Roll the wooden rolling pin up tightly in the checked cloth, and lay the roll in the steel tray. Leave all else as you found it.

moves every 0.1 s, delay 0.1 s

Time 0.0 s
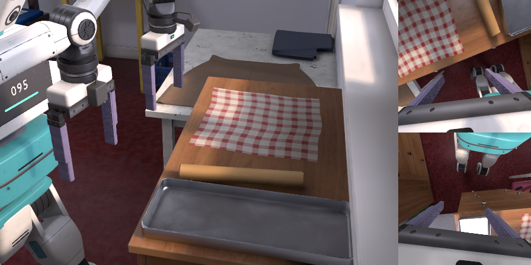C531 R446633453500600500544500590128e398577396 L478639531500600500456500410128e450569601

hold
R500497500 L500497500
R500490500e500491500 L500490500e500491500
R500483500e500482500 L500483500e500482500
R500482500e500479499 L500482500e501479500
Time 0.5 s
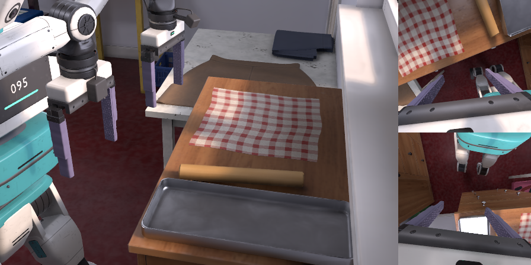C531 R446628453500600500544500590128e398573396 L478634531500600500456500410128e450565601

R500486500e500484499 L500485500e501484500
R500492500e500492500 L500492500e500491500
hold
hold
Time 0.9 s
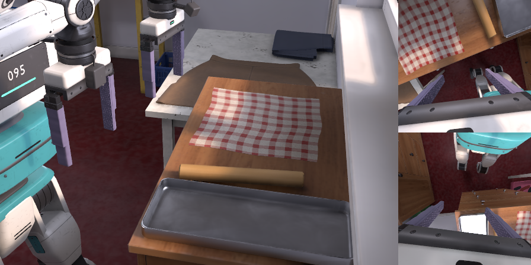C531 R446625453500600500544500590128e398568396 L478631532500600500456500410128e450561601

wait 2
B500500501
B500500505
B500500511
B500500518
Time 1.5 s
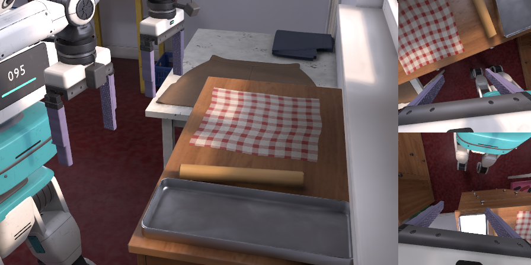C531 R447624454500600500543500590128e400568397 L478630533500600500457500410128e448561602

B500500525
B500500532
L500500501 B500500539
B500500545
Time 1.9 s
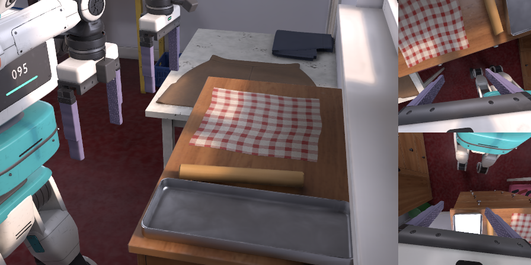C531 R451624461500600500535500594128e410568400 L475630542500600500465500406128e438561610

R500500501 B500500551
B500500556
B500500561
B500500565
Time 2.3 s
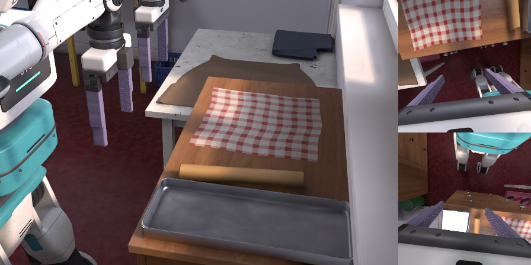C531 R458624475500600500519500598128e428568409 L468630559500600500481500402128e420561620

B500500569
L499500501 B500500573
B500500576
R500500501 B500500578
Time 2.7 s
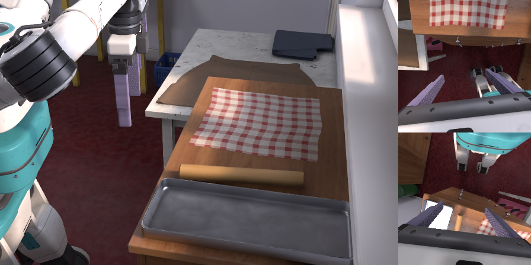C531 R463624495500600500497500600128e449568424 L454631579500600500503500400128e393561628

B500500580
B500500581
B500500581
B500500581
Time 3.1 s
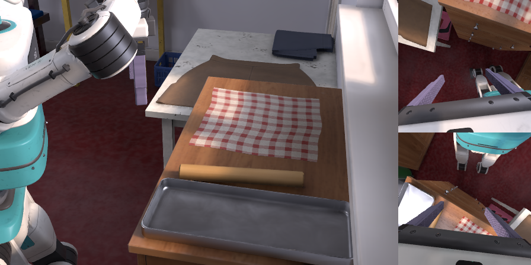C531 R463625518500600500473500596128e467568447 L433631597500600500528500404128e362561630

B500500581
B500500580
B500500578
B500500575
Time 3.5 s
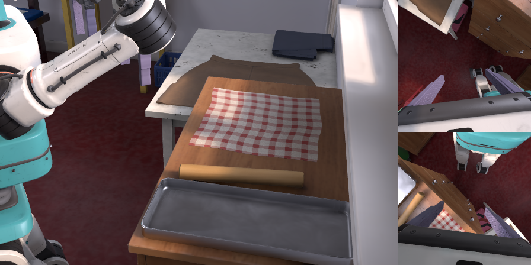C531 R457625541500600500449500586128e479568473 L409631610500600500551500414128e331561624

B500500572
B500500569
B500500565
B500500560
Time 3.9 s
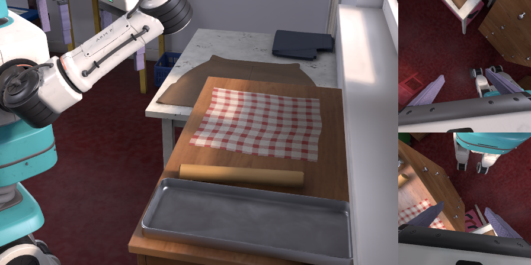C531 R447625559500600500432500573128e484568497 L385631616500600500568500427128e307561613

L501500500 B500500554
B500500549
R501500499 B500500544
B500500538
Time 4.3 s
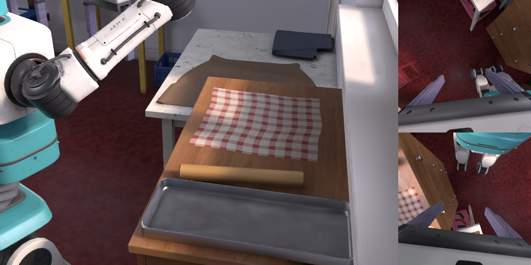C531 R438625571500600500420500561128e484568515 L367631617500600500580500439128e292561602

B500500531
B500500524
L501500500 B500500517
B500500510
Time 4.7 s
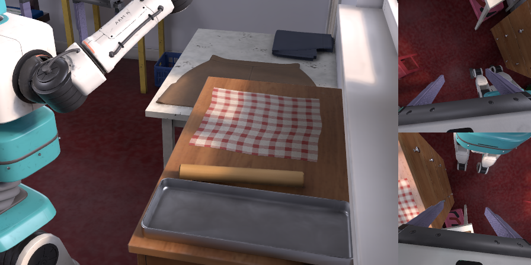C531 R432624577500600500415500553128e483568524 L357631617500600500585500447128e284561595

B501500504
B507500500
R501500500 L501500500 B517500499
B528500499
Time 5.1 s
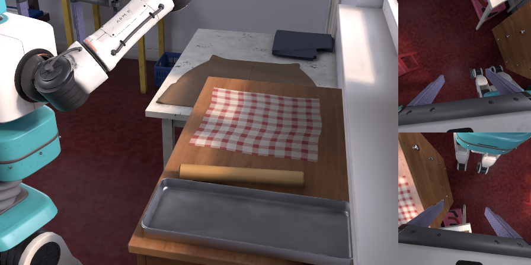C531 R432624579500600500415500552128e485568527 L357630618500600500585500448128e286561598

B539500499
B548500499
B555500500
B560500500
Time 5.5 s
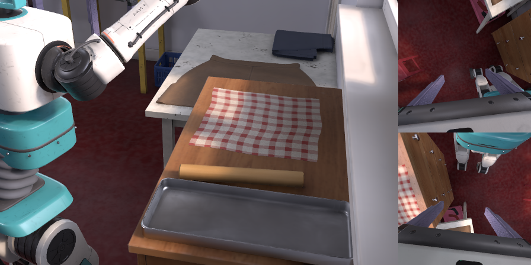C531 R442624594500600500415500553128e496568544 L367630634500600500585500448128e297561615

B563500499
B564500498
B563500499
B560500499
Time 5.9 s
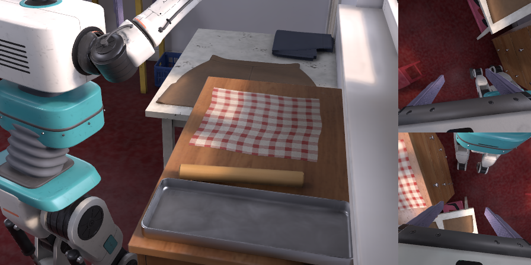C531 R457624619500600500415500553128e511568568 L383631658500600500585500447128e312561640

B555500499
B548500499
B539500499
B529500499
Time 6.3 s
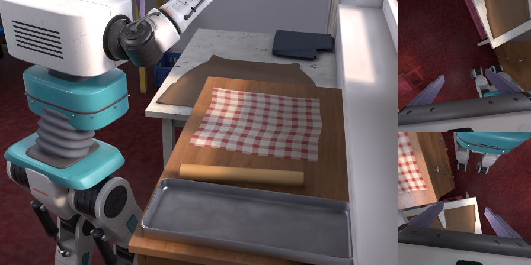C531 R470625639500600500415500553128e523568586 L396631678500600500585500447128e324561659

B519500500
hold
B501500496
B499500489
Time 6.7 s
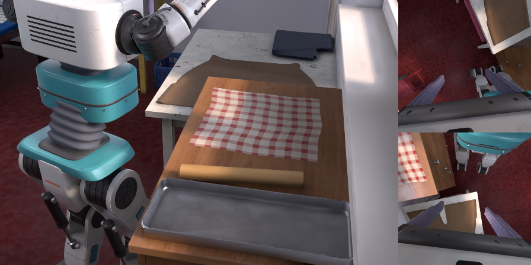C531 R474625645500600500415500553128e525568590 L399631684500600500585500447128e327561663

B500500480
B500500471
R501500500 B501500463
B501500456
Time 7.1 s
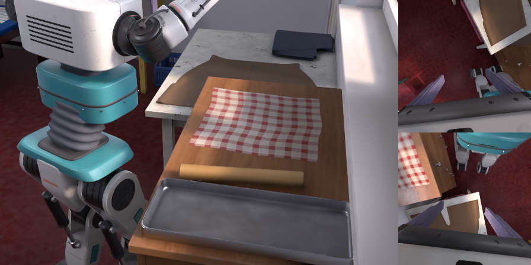C531 R479625639500600500419500559128e526568580 L407631684500600500581500441128e335561670

L501500500 B500500450
B500500443
R500500499 B500500437
B500500432
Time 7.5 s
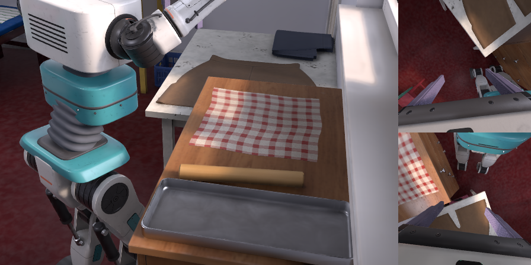C531 R488624628500600500430500572128e525568560 L425631684500600500570500428128e353560682

B500500428
B500500425
B500500423
B500500421
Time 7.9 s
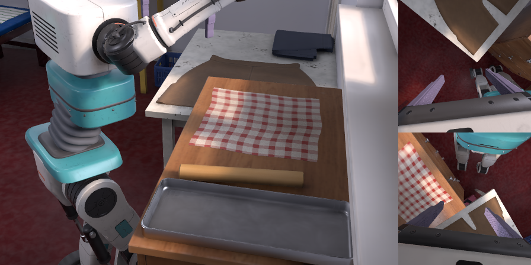C531 R499624609500600500448500586128e519568534 L450631678500600500552500414128e380560693

B500500420
B500500420
B500500422
B500500424
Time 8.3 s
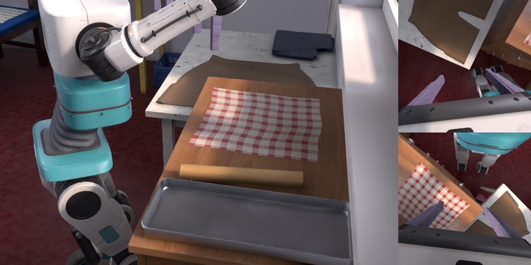C531 R504624586500600500471500596128e506568509 L474631665500600500529500404128e410560697

B500500427
B500500431
B500500436
B500500442
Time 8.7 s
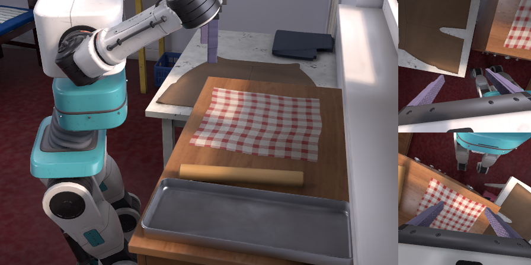C531 R505624565500600500493500600128e490568490 L493631649500600500507500400128e437560695

B500500448
B500500455
B500500462
B500500470
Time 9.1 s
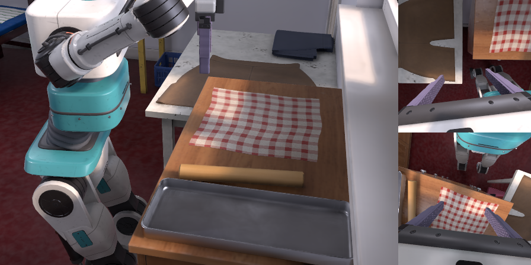C531 R502624551500600500508500600128e477568480 L504631636500600500492500400128e454560690

B500500478
R500500501 B500500487
L499500501 B500500495
hold
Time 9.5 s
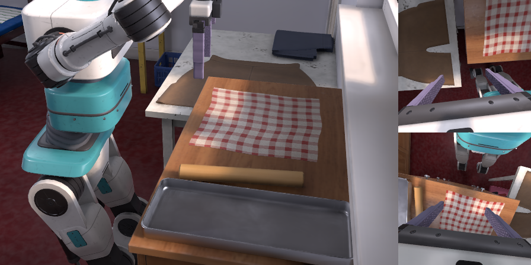C531 R501624546500600500514500599128e472568477 L507631630500600500486500401128e459561688

hold
hold
hold
hold
L502499502499499499500
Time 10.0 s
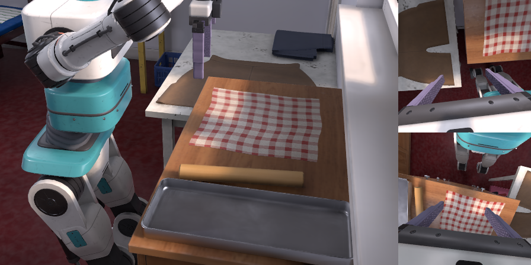C531 R501624546500600500514500599128e472568477 L507631631500600500486500401128e459561688

L505498506498498499500
L508497510498496498500
L510496513497495497500e490505508
L512495517495493496500e486508511
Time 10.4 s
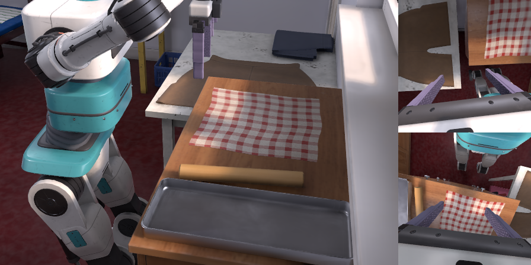C531 R501624546500600500514500599128e472568477 L510629635503600496491496400128e456563692

L515494521494492495500e486513514
L517495524493492495500e486518516
L517497527493491495500e486521516
L517500529492490495500e486525517
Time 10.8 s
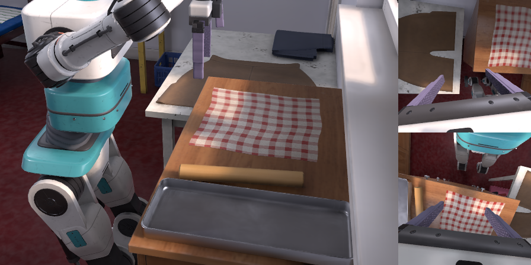C531 R501625546500600500514500599128e472568477 L517627645512598486504486401128e449571699

L518503530491490495500e487529517
L518507530490491496500e490533516
L518512528489492497500e493537514
L519517523489493497500e498538511
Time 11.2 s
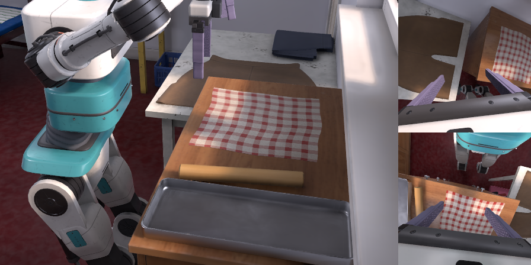C531 R501625546500600500514500599128e472568477 L525630658521594472516469406128e445587706

L520521517490494497500
L522526510490496498500e510542505
L524530502491498499500e515542501
Re500500500 L525531492492500500500e521541496
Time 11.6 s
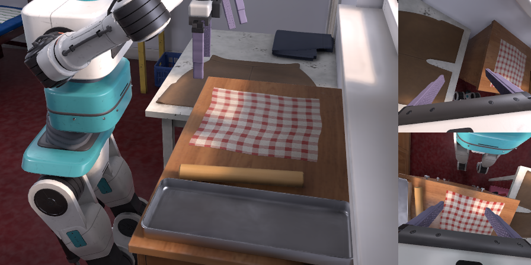C531 R501624546500600500514500599128e472568477 L535641663525587458520453414128e449606708

L526531482493502500500e528537492
L529528472495505499500e534532487
L529528465497507500500e537526483
L529523458499509499500e540519479
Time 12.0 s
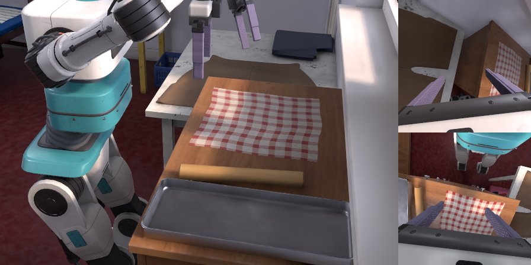C531 R501624546500600500514500599128e472568477 L547655651521583449514446417128e463621703

L528518454501511498500e541512476
L526513452504511497500e542505473
L525508452506511496500e540500471
L523504453508512495500e538492470
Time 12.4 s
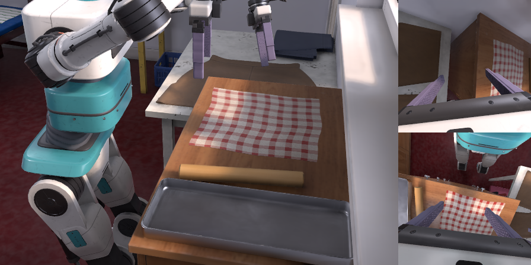C531 R501624546500600500514500599128e472568477 L559661630515586450497450413128e482624690

L523501459510510495500e535487469
L524498466511506495500e531484469
L524496472512504494500e526480471
L523493478512503493500e522478473
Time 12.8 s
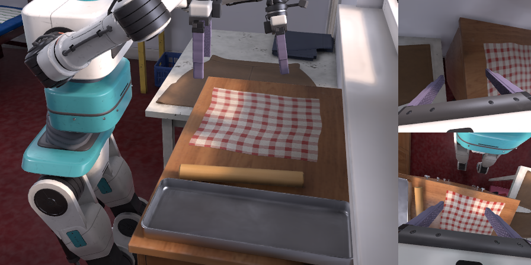C531 R501624546500600500514500599128e472568477 L570661614516592464483466407128e497617676

L522490482512502493500e519476474
L520487486512502493500e515477476
Re500499499 L518485490511502493500e511479478
L516486492510501493500e508480481
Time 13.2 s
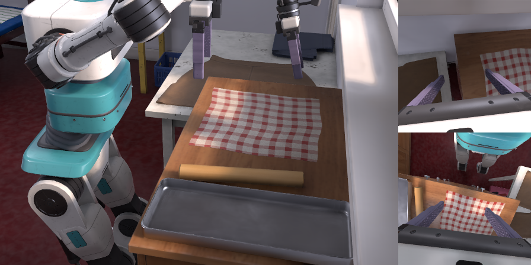C531 R501624546500600500514500599128e472568477 L579655607525595480477486404128e504606665

L514488495508501494500e506485485
L511488496506501495500e505487487
L508490498505500496500e501489493
L505494499503500497500
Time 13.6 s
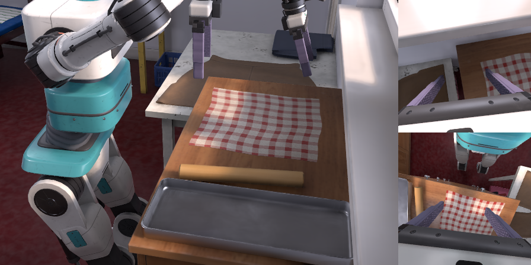C531 R501625546500600500514500599128e472569477 L584650606532594491476498403128e506600659

L503497499
L501500500
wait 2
R501500499
R504501495501500499500
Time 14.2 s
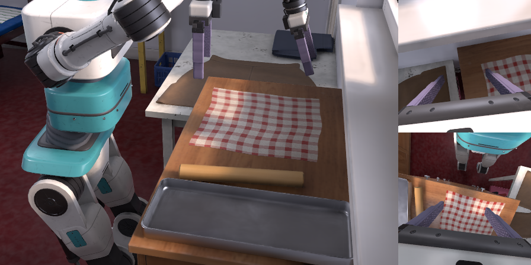C531 R501624546500600500514500599128e472568477 L585649605533594491476499403128e506600659

R510503487501500497500 L500500500501500500500
R516506478502500495500
R521508469502499494500
R523510460502499492500
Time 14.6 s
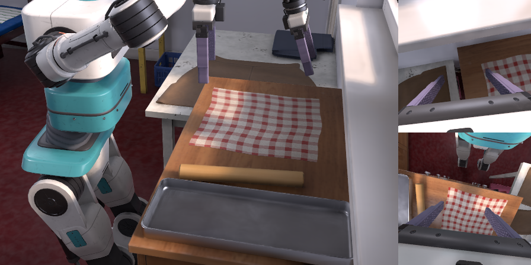C531 R506626539505600503514497599128e469573469 L585649606533594492476500403128e506600658

R524513453501499491500e477517465
R522515447500499491500e473518465
R519517443499499491500
R515519443498499491500
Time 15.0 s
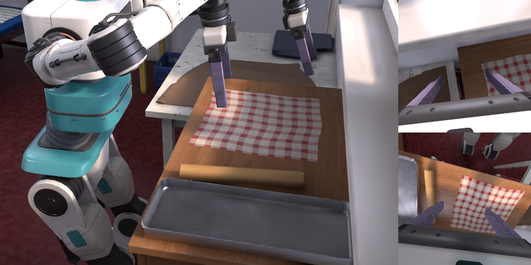C531 R516632517519598504511493599128e458582453 L585649605533594492476500403128e506600658

R509519445497499492500
R504517449496500493500
R501515456496500494500
R499514464496499495500
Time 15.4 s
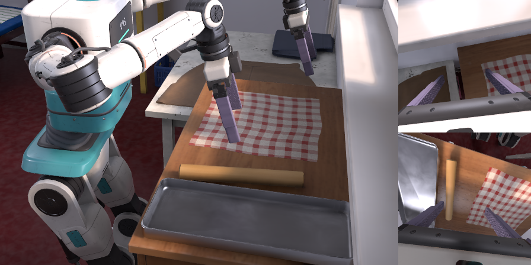C531 R520641493530595501510496599128e444592442 L585649605533594492476500403128e506600658

R498510474496500497500
R498506485498500499500
R499503494499500499500
hold
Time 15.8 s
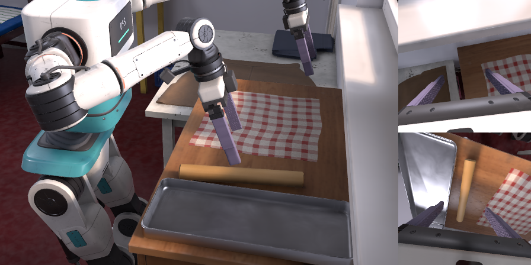C531 R519645483534594498509500600128e438595440 L585649606533594492476500403128e506600658

hold
hold
hold
R501502500500500500460
R502505499500500500460
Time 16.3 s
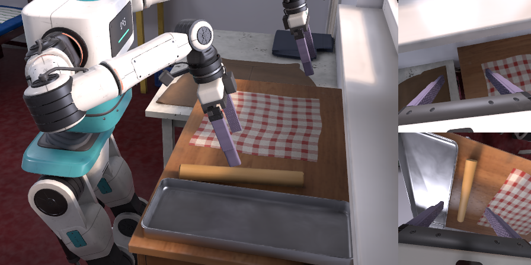C531 R519645483534594497509500600128e438595440 L585649605533594492476500403128e506600658

R503508499500501500460
R504511499
R504512499
R504512498500501500460
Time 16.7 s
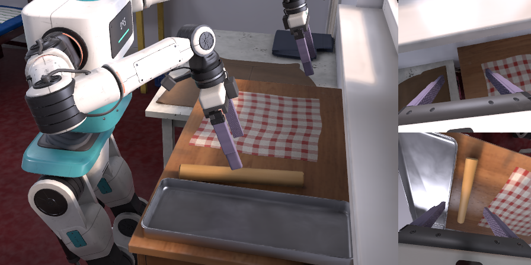C531 R521649483534594496510500600096e439596440 L585649605533594492476500403128e506600658

R504512498500501500470
R504513498
R503516499e502501501
R502520500500501500500
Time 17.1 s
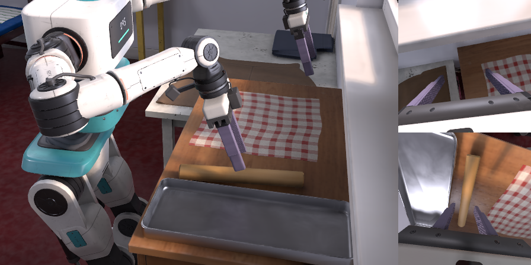C531 R522655482534594496511500599058e440597440 L585649605533594492476500403128e506600658

R501523500
R500524500
R500517500
R500510500
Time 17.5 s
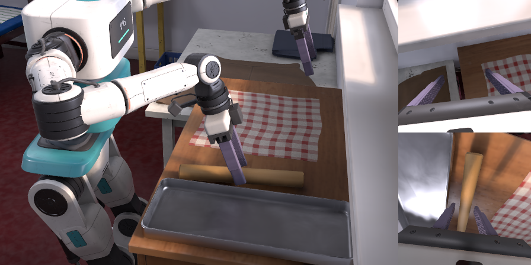C531 R523664482534594496512500599058e440600440 L585649605533594492476500403128e506600658

hold
hold
R500500500500500500460
R500500500500500500460
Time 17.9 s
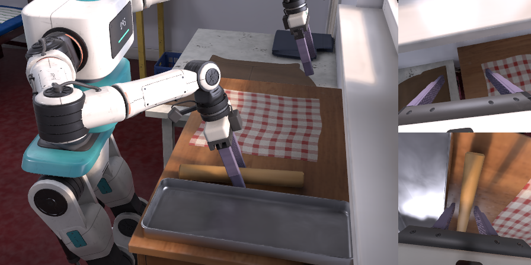C531 R523666482534594496512500599058e440600439 L585649605533594492476500403128e506600658

R500500500500500500460
R500500500500500500460
R500500500500500500490
R500500500500500500490
R500500500500500500490
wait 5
R500495501
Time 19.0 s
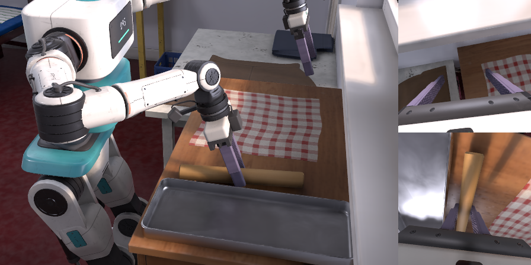C531 R523666482534594496512500599036e440600439 L585649605533594492476500403128e506600658

R501490503
R504483513
R507478524
R511480536
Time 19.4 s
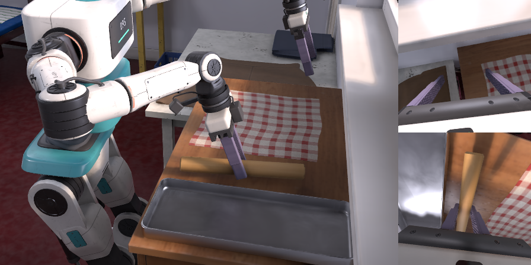C531 R524659488534594496512500599036e445598442 L585649605533594492476500403128e506600658

R513486546500501500500e537483521
R514492551500502500500e540483526
R514496552500502499500
R514498552501503499500
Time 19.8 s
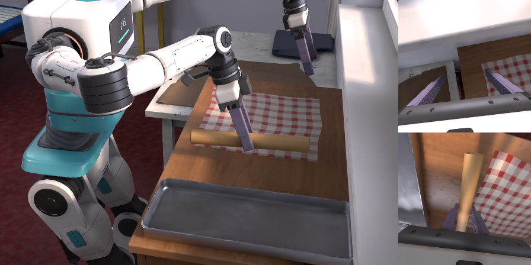C531 R530656509534594494514501599036e462591453 L585649606533594492476500403128e506600658

R514499552501503500500
R514500552500503500500
R515499552500503499500
R514499552501503499500e528494546
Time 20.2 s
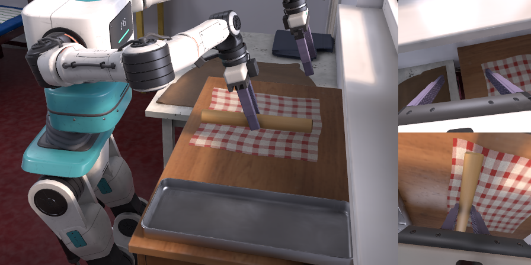C531 R537656533533594492520501598036e479589472 L585649605533594492476500403128e506600658

R514500552501503499500
R514502550500502499500
R513505547500502499500
R512511542
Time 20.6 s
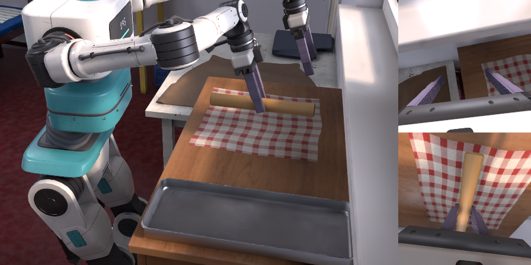C531 R543657555533594491524501597036e488588493 L585649606533594492476500403128e506600658

R510516535
R507517524
R505514514
R503510507
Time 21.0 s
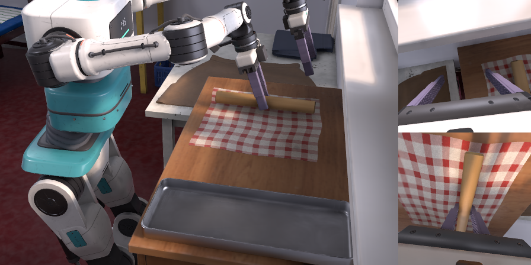C531 R546664567533594491525500597036e492593505 L585649606533594492476500403128e506600658

R501507502501500500520
R500503500
hold
hold
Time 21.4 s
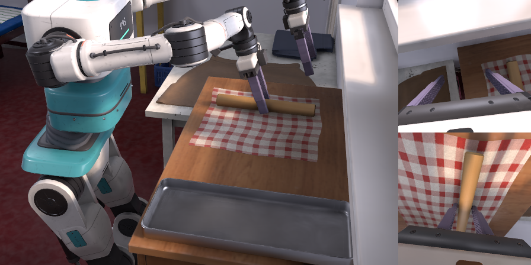C531 R546666568533594492525500597056e492594506 L585649605533594492476500403128e506600658

hold
hold
R497495500
R494489501
R490482503
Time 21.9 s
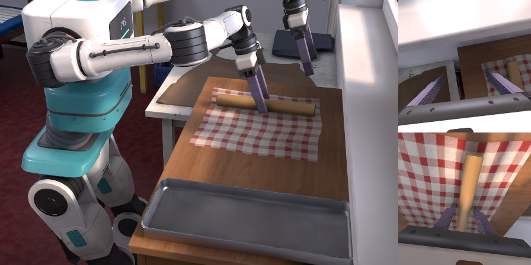C531 R545663568533594492524500597056e492593505 L585649605533594492476500403128e506600658

R487477507500499500495
R483480516499497500500
R479487525499495500488 L500500499500500500485
R477494532500493500500 L499503495
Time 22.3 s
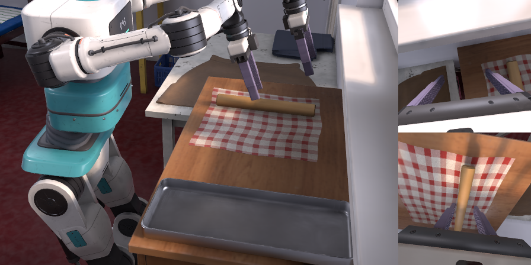C531 R538655575534594493520500598044e491588508 L585649605533594492476500403128e506600658

R477498536500492500494 L497505489500500500460
R479502537500492501500 L495509480500500500460
R483505535500493501495 L493512474500500500460
R492511529501496500500 L493513472500500500460
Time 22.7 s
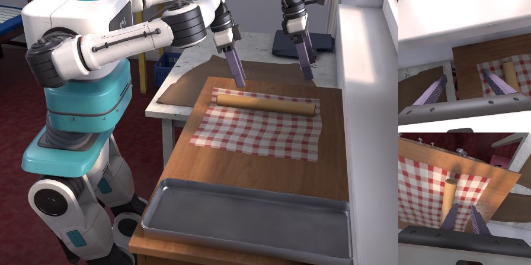C531 R528656590534594496509501600033e491588519 L583653597533594492476500403090e507601655

R499515523501498500500 L493513472500500500460
R502514516 L494514476500500500460
R502509511 L495515482499500500460
R502504505 L497513488499500500463
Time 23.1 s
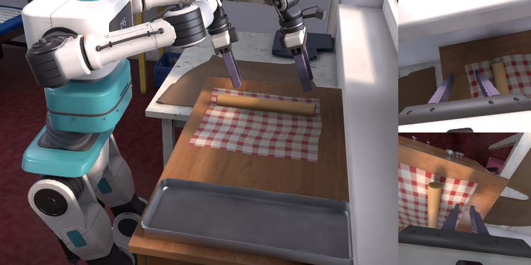C531 R529661598534594497507500600033e490591527 L580659587533594492476500403048e509604649

R501501501500500499497 L499509494
hold
hold
R500500500 L500500500
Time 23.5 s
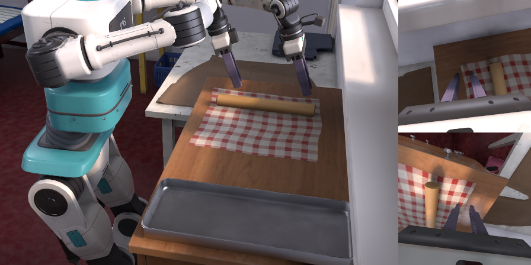C531 R529662599535594497507500600030e490591527 L580662585533594491476500403030e509605648

hold
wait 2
R499504500 L499505500
R499509499 L499509500
R500512499 L500512500
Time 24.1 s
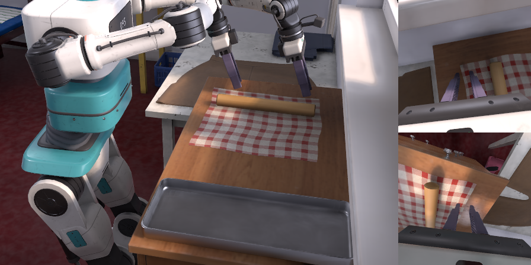C531 R529664598535594497507500600030e491592527 L580664585533594491476500403030e509606648

R500513499 L501512500
R500510500 L501509500
R500506500500500500495 L500506500500500500494
R500505499 L499505499
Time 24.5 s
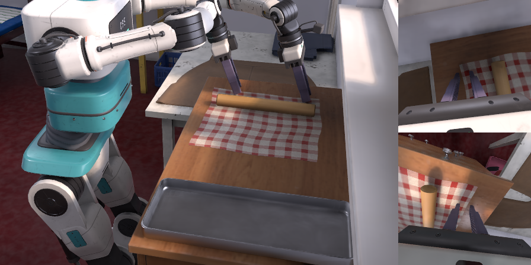C531 R529667598535594497507500600030e491594527 L580667585533594491476500403030e509607648

R500505497500500501487 L499505497501500500486
R500505495 L499505496
R500505496501500501489 L499505495500500501482
R500505496 L499505497
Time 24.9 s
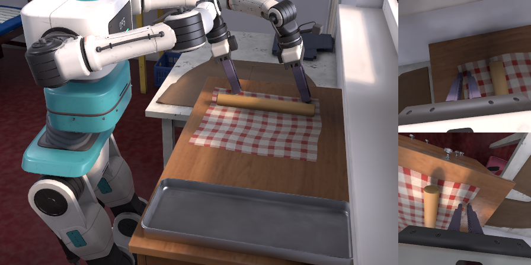C531 R529667596535594497507500600008e491594525 L579667583534594491476500403007e509607647

R500505496500499501495 L499505497501500501495
R499505494 L499505495
R500505494500500501500 L499505496
R500505496 L499505497
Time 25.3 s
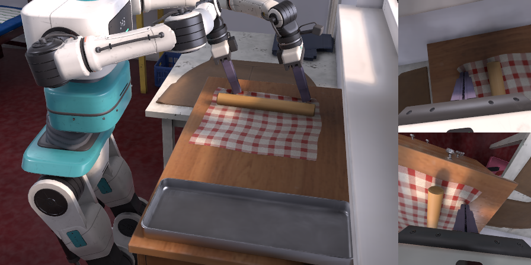C531 R528667595535594498507500600002e491593523 L579667582534594492476500403002e510607646

hold
hold
hold
R500501497500500501500 L500501498
R499496495501500500500 L499496496
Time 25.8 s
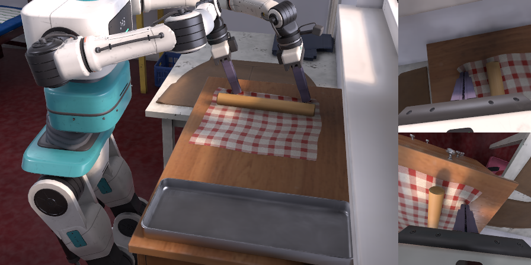C531 R528667595534594498507500600002e492593523 L579667582533594492476500403002e510607645

R499487492504500499500 L498487492
R497478488508500498500 L497477488
R495476481512500498500 L495474482
R494477475515500497500 L494477476
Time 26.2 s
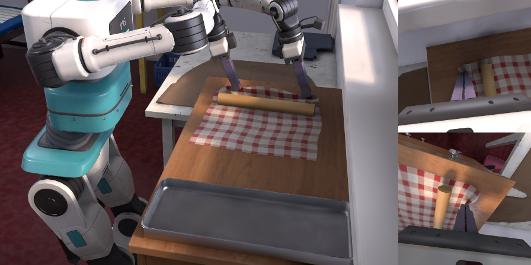C531 R527659589537592509506488599002e491590509 L577658576533594492476500403002e510603641

R494482471517500496500 L494483472
R493488470518500496500 L493488470
R492495471519500496500 L493495471
R493502472519500496500 L493501472
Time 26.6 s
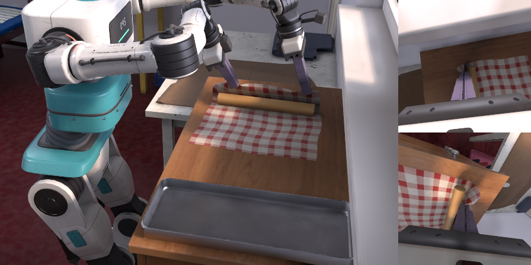C531 R524653576543583534505460592002e484594479 L574653563533594492476500403002e510599630

R495507477518500496500 L494507477
R496510483516500496500 L496510483
R497509490512500497500 L498509490
R498507494507500498522 L499506495499500500522
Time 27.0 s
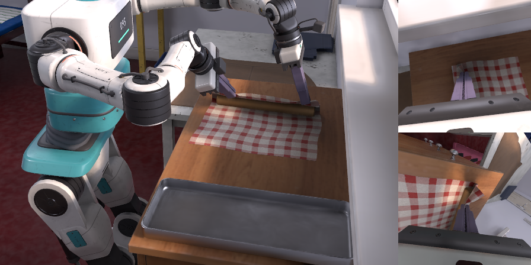C531 R522656568548570553501439579002e472607459 L572656555533594492476501403002e510601624

R499505495503500499500 L499504496
R499502495e495500495 L499502496
R499500495e496497495 L498500495
R499498495501501501505e496497496 L498498495
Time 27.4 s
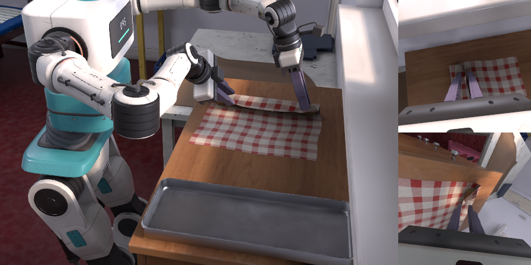C531 R521657566549568555501437577024e469608456 L572657553533594491476500403024e510601623

R498495494502502504500 L499494496
R497493493505503507508 L500490497
R498489491509506512500 L499486498499500501500
R500487490513508518514 L499483501497501502500
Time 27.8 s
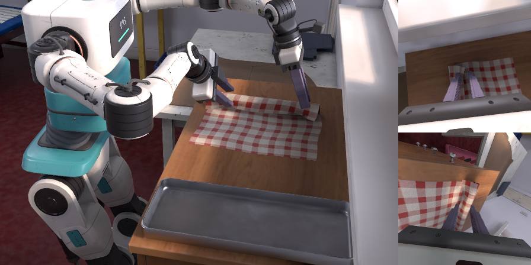C531 R520654563544569558513431572034e465607453 L571653552532594491476499403024e510599621

R505488495515510521500 L499485508492502504500
R510491501516510521514 L500489516488502507500
R513494504517510521500 L501493522485502508500
R515495504517510522514 L500495523484502509497
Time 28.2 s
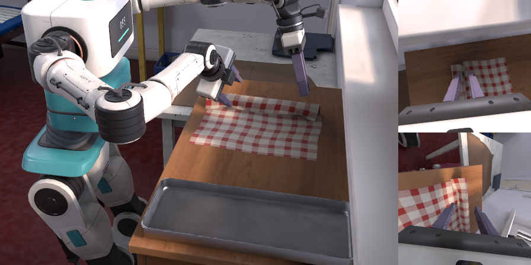C531 R524650562532565569546426549062e463609451 L571648558524594474474481405024e510600634

R515495505516510522500 L498498523484503509500
R514494505516511522514 L496502522484503509500
R514494505516511522500 L493506522484502510500
R516494504516510521513 L490510522484502510488
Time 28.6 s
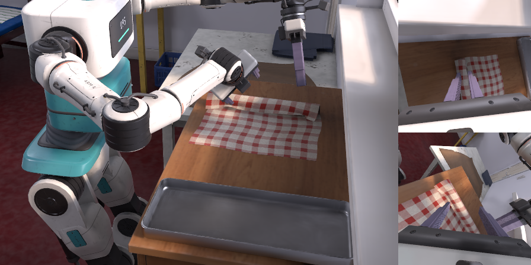C531 R531647564523556580576439522090e466614454 L569648568509587451475454415021e509608650

R516496505517510521500 L489512522484503509500
R516499506517511521511 L489513521485503509500
R517503507516511521500e505514507 L488513517485503509500
R518506507516510521510 L488513513486502508500
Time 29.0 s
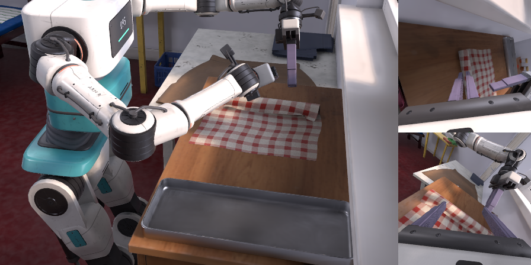C531 R538646567520541589594465495114e468621457 L564654577496573431480432429010e504620662

R518508507516510521500 L488513507488502507500
R516509507514510519504 L488513500490502506503
R513507505511508514500 L491511497493501505503
R508504503507505509500 L495506498496501503503
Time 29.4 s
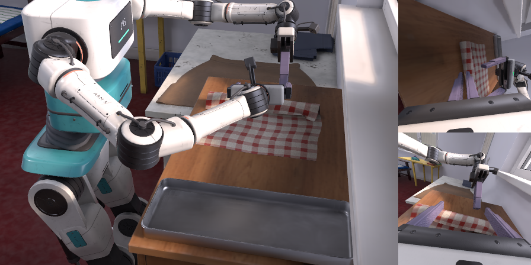C531 R545650569523528593597496478128e470630461 L560659579488560421485420441010e501628665

R503501501503502504500 L497503499498501501503
R501500500 L499501499499500500495
hold
L500500500
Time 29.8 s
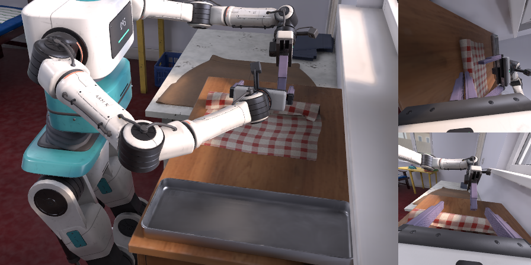C531 R546650570523526594597500476128e470631462 L559660578488558420485419443005e500629665

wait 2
R503504510 L500501499
R506508521 L499502498
R508513533 L499505497
R510516540 L499506495
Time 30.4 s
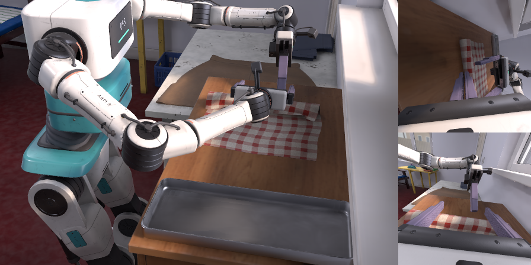C531 R548652576523526594597500476128e474633468 L559660578488559420485419443005e500629665

R510518540 L499506494
R508518533 L498505495
R505516520 L499504496
R502512507 L499503496
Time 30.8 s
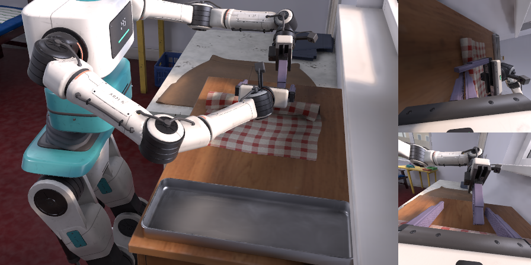C531 R551660592523526594597500476128e480637480 L558663575487558420486419443005e500631664

R498504492 L498503493
R495501479 L497502489
R492499466 L496501484
R489497456 L495500479
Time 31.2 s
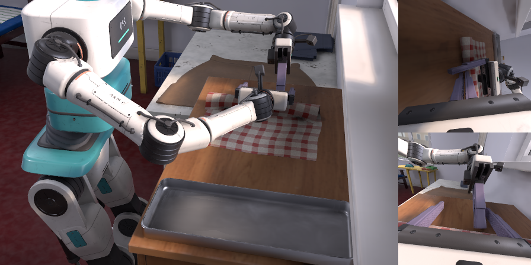C531 R550661587523527594597501476128e477637474 L557664572488558420485419443005e501631663

R488497451e476497466 L495500476
R488497450e475496468 L494500474
R488497450 L494500473
R487498452 L495500474
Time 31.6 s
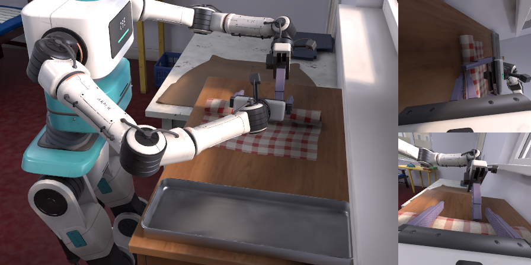C531 R546658567524526594597501475128e466635460 L554664561487559420485419443005e503632658

R490498462 L495500479
R493499474 L496500485
R497497489 L498500492
R501495503
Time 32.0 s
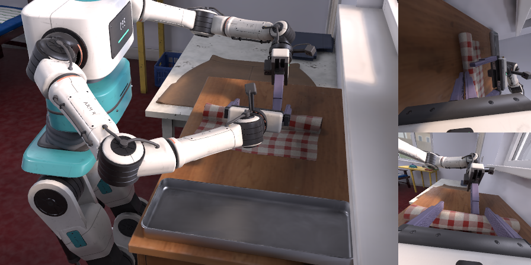C531 R542656553524526594597500475128e460634454 L552664552487559420485419443005e504633654

R505497521
R508503535
R510510540
R509515536
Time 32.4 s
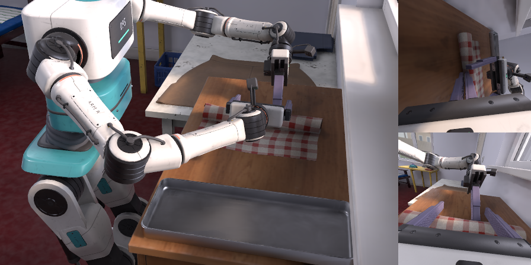C531 R545657564523526594597500476128e467635461 L552664552488559420485419443005e504633654

R505514522
R502512507
R499506492 L500500498
R495501480e491496488 L499500495
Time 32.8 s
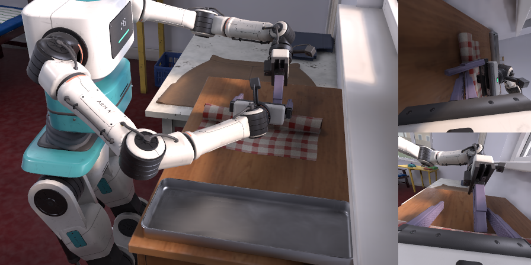C531 R547661572523526594597501476128e469638465 L552664552488559420485419443005e504633654

R491499466e483495480 L497500488
R489496456e476496476 L495500480
R488496451e474496476 L494500475
R488496450e474495478 L495501474
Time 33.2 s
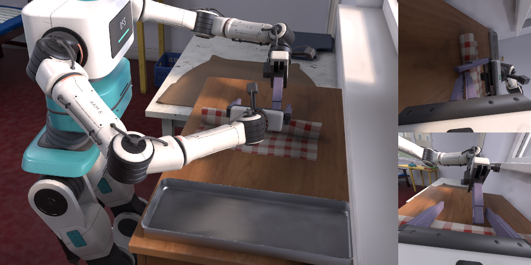C531 R543659556524527593597500475128e460635455 L550664545487559420485419443005e505633650

R487496451 L495500474
R488496453 L494500475
R490497462 L494501479
R493498474 L496500484
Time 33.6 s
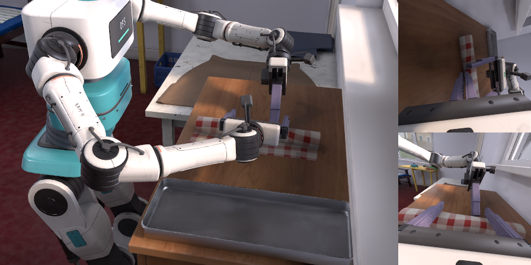C531 R538657536524526594597500475128e450632448 L548664534487559420485419443005e506632643

R497496488 L499500492
R501495503
R505497521
R508503536
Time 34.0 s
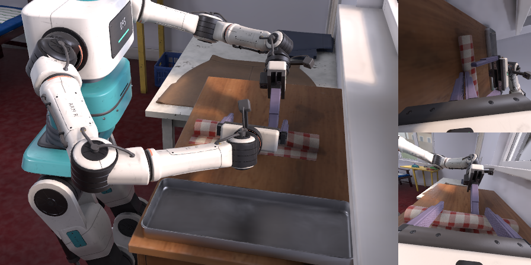C531 R537655534524526594597500476128e451632448 L547664531488559420485419443005e506632641

R510510540 L500500500
R509515536
R505515522e511506510
R502512508
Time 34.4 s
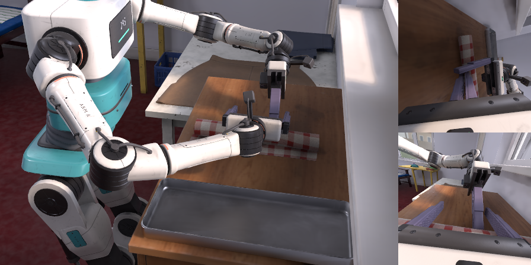C531 R541660550523526594597500476128e458636454 L547664531488559420486419443005e506632641

R499504492 L500500498
R495502479 L499500495
R491499465 L497500487
R489498456 L495500480
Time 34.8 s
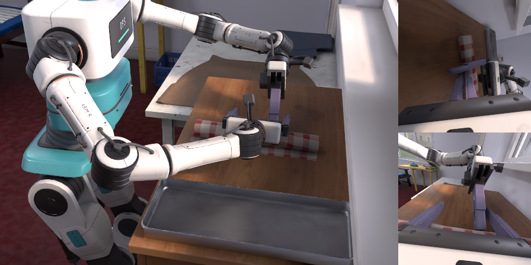C531 R540660545523526594597501476128e455634451 L547664529488558420486419443005e507632639

R488497451 L494500476
R487496450 L494500475
R488496451 L494501474
R488496453 L494501474
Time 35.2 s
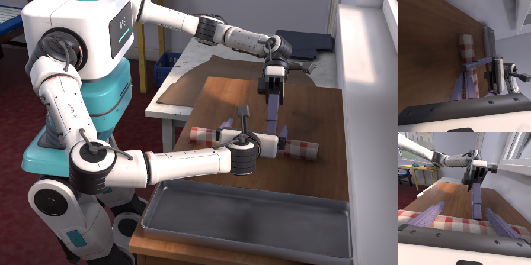C531 R535658525524526594597500475128e445631445 L544664519487559420485419443005e507632631

R490498461 L495500478
R493498473500499500490e492492495 L497500484
R496496485498499499490 L499500492
R498493494496498498490
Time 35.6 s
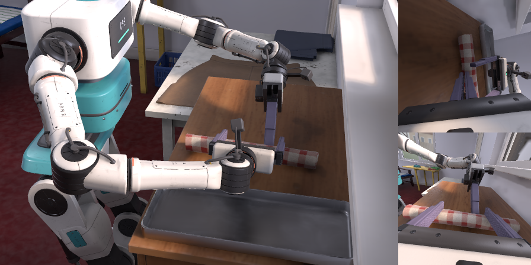C531 R531656510523526594597500476128e441628442 L542664510487559420486419443005e507631625

R498487499493494495500
R497485501489491493473
R496488501484488491500
R495492501481486489460
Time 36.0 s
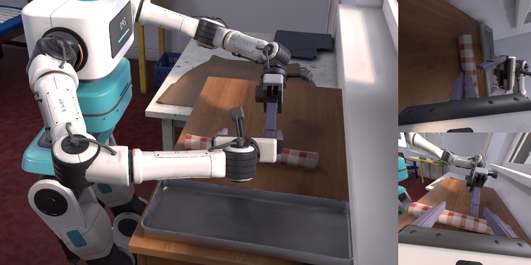C531 R530651510516537591599489487118e445624443 L542664510488559420486419443005e507631625

R495494500480486488460
R495496499480486488460
R495497500480485488477
R495499499480485488488
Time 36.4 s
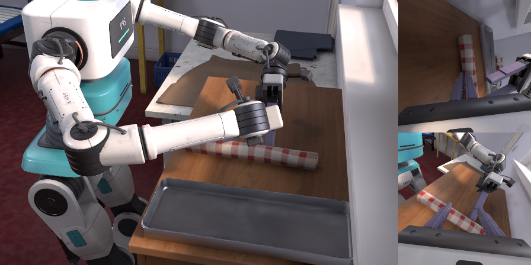C531 R528648510507562578594471515078e451617444 L542664510488559420485419443005e507631625

R496501498480485488500
R497503498480485488500
R498504498480485488500
R498505498480486488500
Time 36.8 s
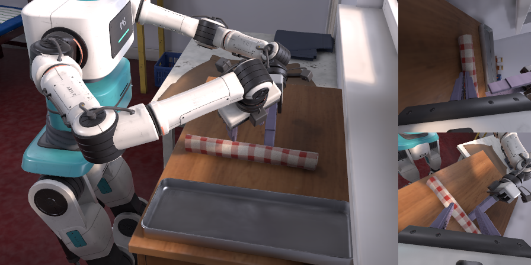C531 R526649509505582557581464546066e455612446 L542664510488559420486419443005e507631625

R498504498479486488500
R498504498479485488500
R499503497480485488500e506489503
R499503497480486488500
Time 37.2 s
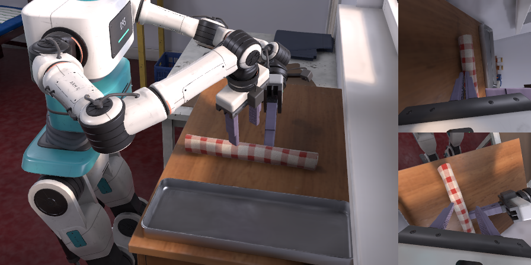C531 R526651508512595530561469574066e458608448 L542664510488558420486419443005e507631625

R499502498480485488500
R500502498480485489500 L500501500
R501501497481486489500
R500500498483487490500
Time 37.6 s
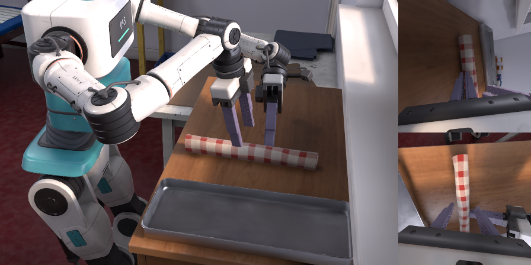C531 R526652507526597504537486592066e460605449 L542664510488558420485419443005e507631625

R500500499487491492500
R500500499492494495500
R500501499496497498500
hold
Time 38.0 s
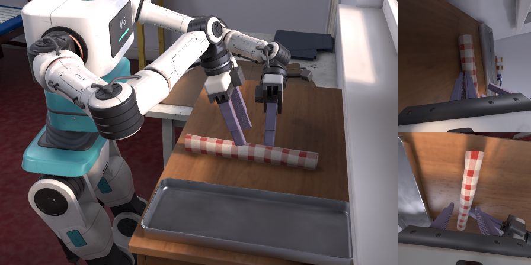C531 R526652506536593491524500597066e461604450 L542664510488558420486419443005e507631625

hold
hold
R502504500
R504510500
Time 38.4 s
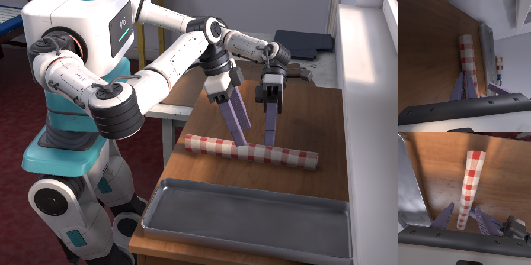C531 R526652506536593491524500597066e462605450 L542664510488558420485419443005e507631625

R507518500500501500500
R509523501
R508523501500501500500
R507520500
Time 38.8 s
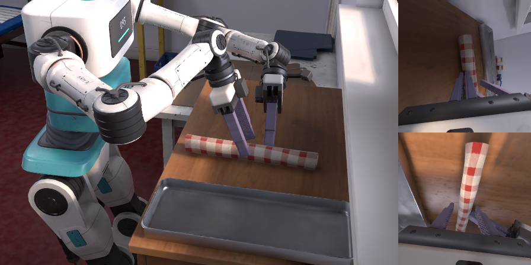C531 R529662506536593490525500597066e463608451 L542664510488559420486419443005e507631625

R504514500
R501507500
hold
R500501500
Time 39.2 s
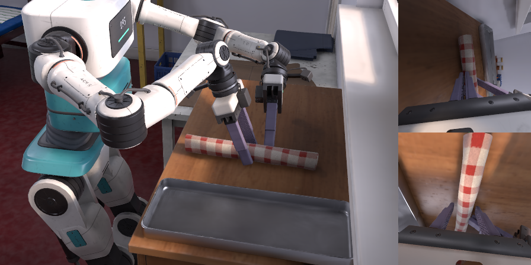C531 R530666506536593490526500597066e463610451 L542664510488559420485419443005e507631625

R500500500500500500460
R500500500500500500460
R500500500500500500460
R500500500500500500460
R500500500500500500490
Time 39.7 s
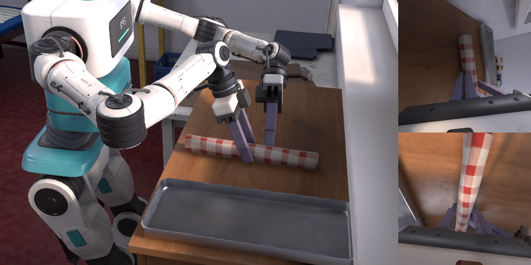C531 R530666506536593490526500597039e463610451 L542664510488558420486419443005e507631625

R500500500500500500490
R500500500500500500490
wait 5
R500495499 L501497505
R499489497 L502493510
R499480492 L504488518
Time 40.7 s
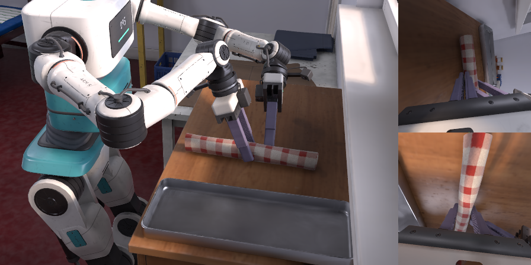C531 R530664506536593490526500597039e463609451 L542662512488559420486419443005e507630627

R498473484 L504484525
R497474472 L501480531
R496478462 L497478534500500501504
R495486455 L494477536
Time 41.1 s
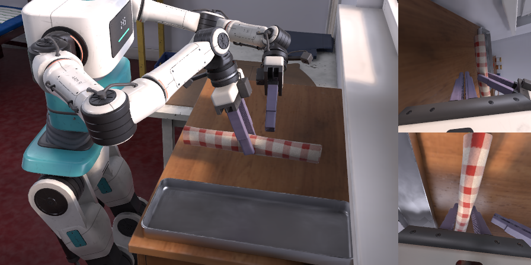C531 R529653494536593490525500597039e455606446 L543654525488558420486419443005e508628640

R495493451500499500500 L492477536500501500534e498490534
R494497450e465498485 L493480532
R494498450500499500500 L493484528500501500540
R495499449499498500500 L494485524500500501538
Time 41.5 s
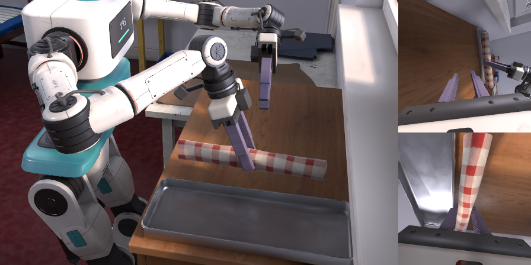C531 R527651472536593492524499597039e440605439 L540645540488558420485419443059e506625654

R495501450 L495486522500500501540
R495503453 L495487522500501500536
R495505458 L496488521500501500531
R496505470500499499500 L497491516
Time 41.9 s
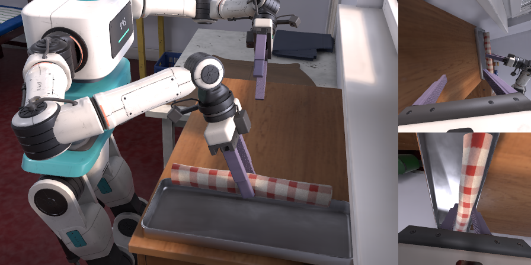C531 R524653451536593492522500597039e430607436 L538639550487558420486419443128e504623662

R497505482 L497494510
R499502491 L498497505
hold
hold
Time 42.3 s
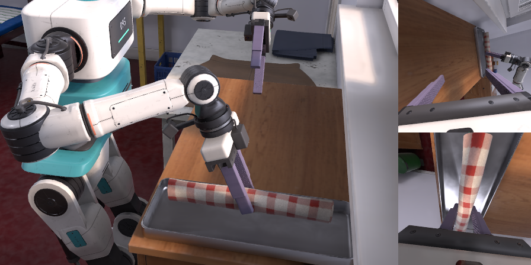C531 R524654446537593492522500598039e427607436 L537637553487558420486419443128e503622664

hold
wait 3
R500499501
hold
hold
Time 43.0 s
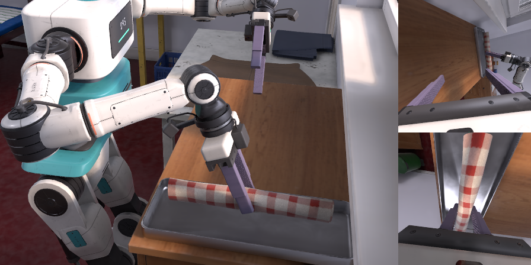C531 R524654446537593492522500598039e427607436 L537638553487558420486419443128e503622664

hold
R500505500
R500512500
R500519500
R499522500
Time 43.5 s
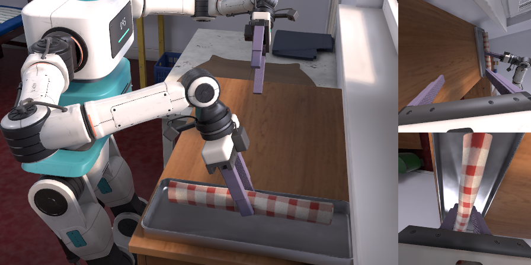C531 R524658446537593492522500598039e426608436 L537638552487558420486419443128e503622664

R499516500
R500508500
R500503500
hold
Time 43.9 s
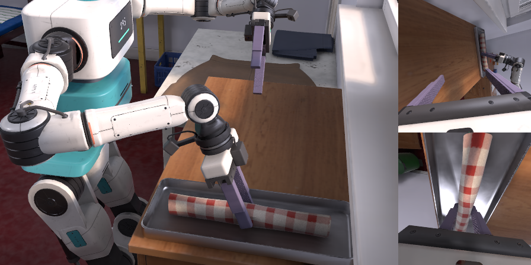C531 R524664446537593492522500598039e426609436 L537638552487558420486419443128e503622664

hold
R500500500500500500525
hold
hold
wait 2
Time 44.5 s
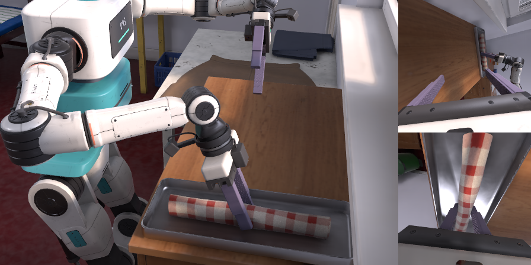C531 R524664446537593492522500598060e426609436 L537638553487558420486419443128e503622664

hold
R500499500
R499494501
R497487501
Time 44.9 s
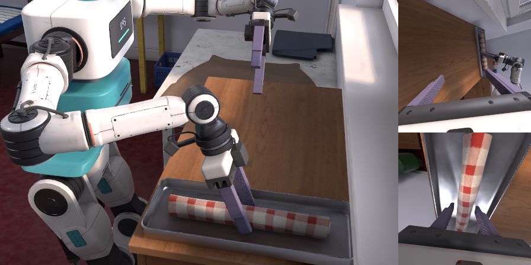C531 R524663446537593492522500598064e426609436 L537638553487558420486419443128e503622664

R495476501
R492468502500500500522
R486465504
R479464505500500501540
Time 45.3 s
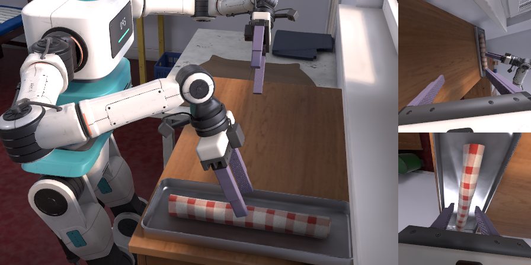C531 R520650447537592492522500598064e424607436 L537638553487558420486419443128e503622664

R474465506500500501540
R472467507500500500540
R478475506500500500540
R486484504500500501524
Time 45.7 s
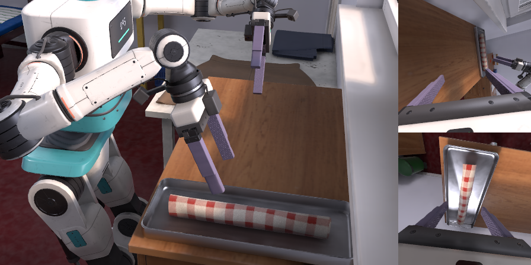C531 R509636450537592492522500598124e418605435 L537637553487558420486419443128e503622664

R493493502
hold
hold
hold
hold
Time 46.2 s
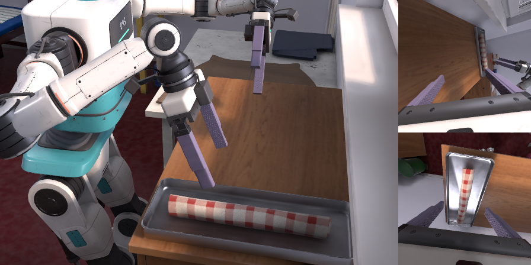C531 R507634450536593492522500598128e418605435 L537638553487558420486419443128e503622664

hold
R500501499
hold
hold
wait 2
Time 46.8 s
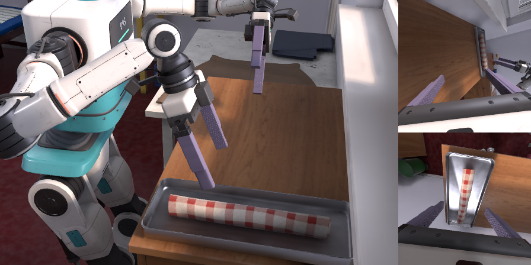C531 R507634450536593492522500598128e418605435 L537637553487558420486419443128e503622664

hold
hold
hold
hold
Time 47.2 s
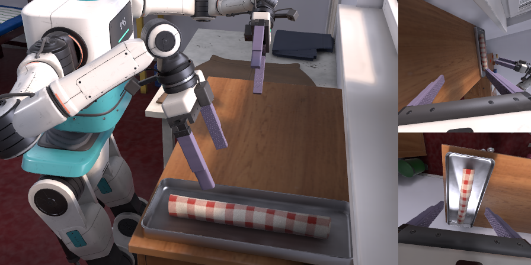C531 R507634450536593492522500598128e418605435 L537638553487558420486419443128e503622664

hold
hold
hold
hold
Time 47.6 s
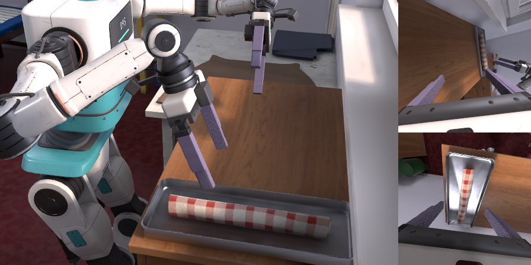C531 R507634450536593492522500598128e418605435 L537638553487558420486419443128e503622664

done
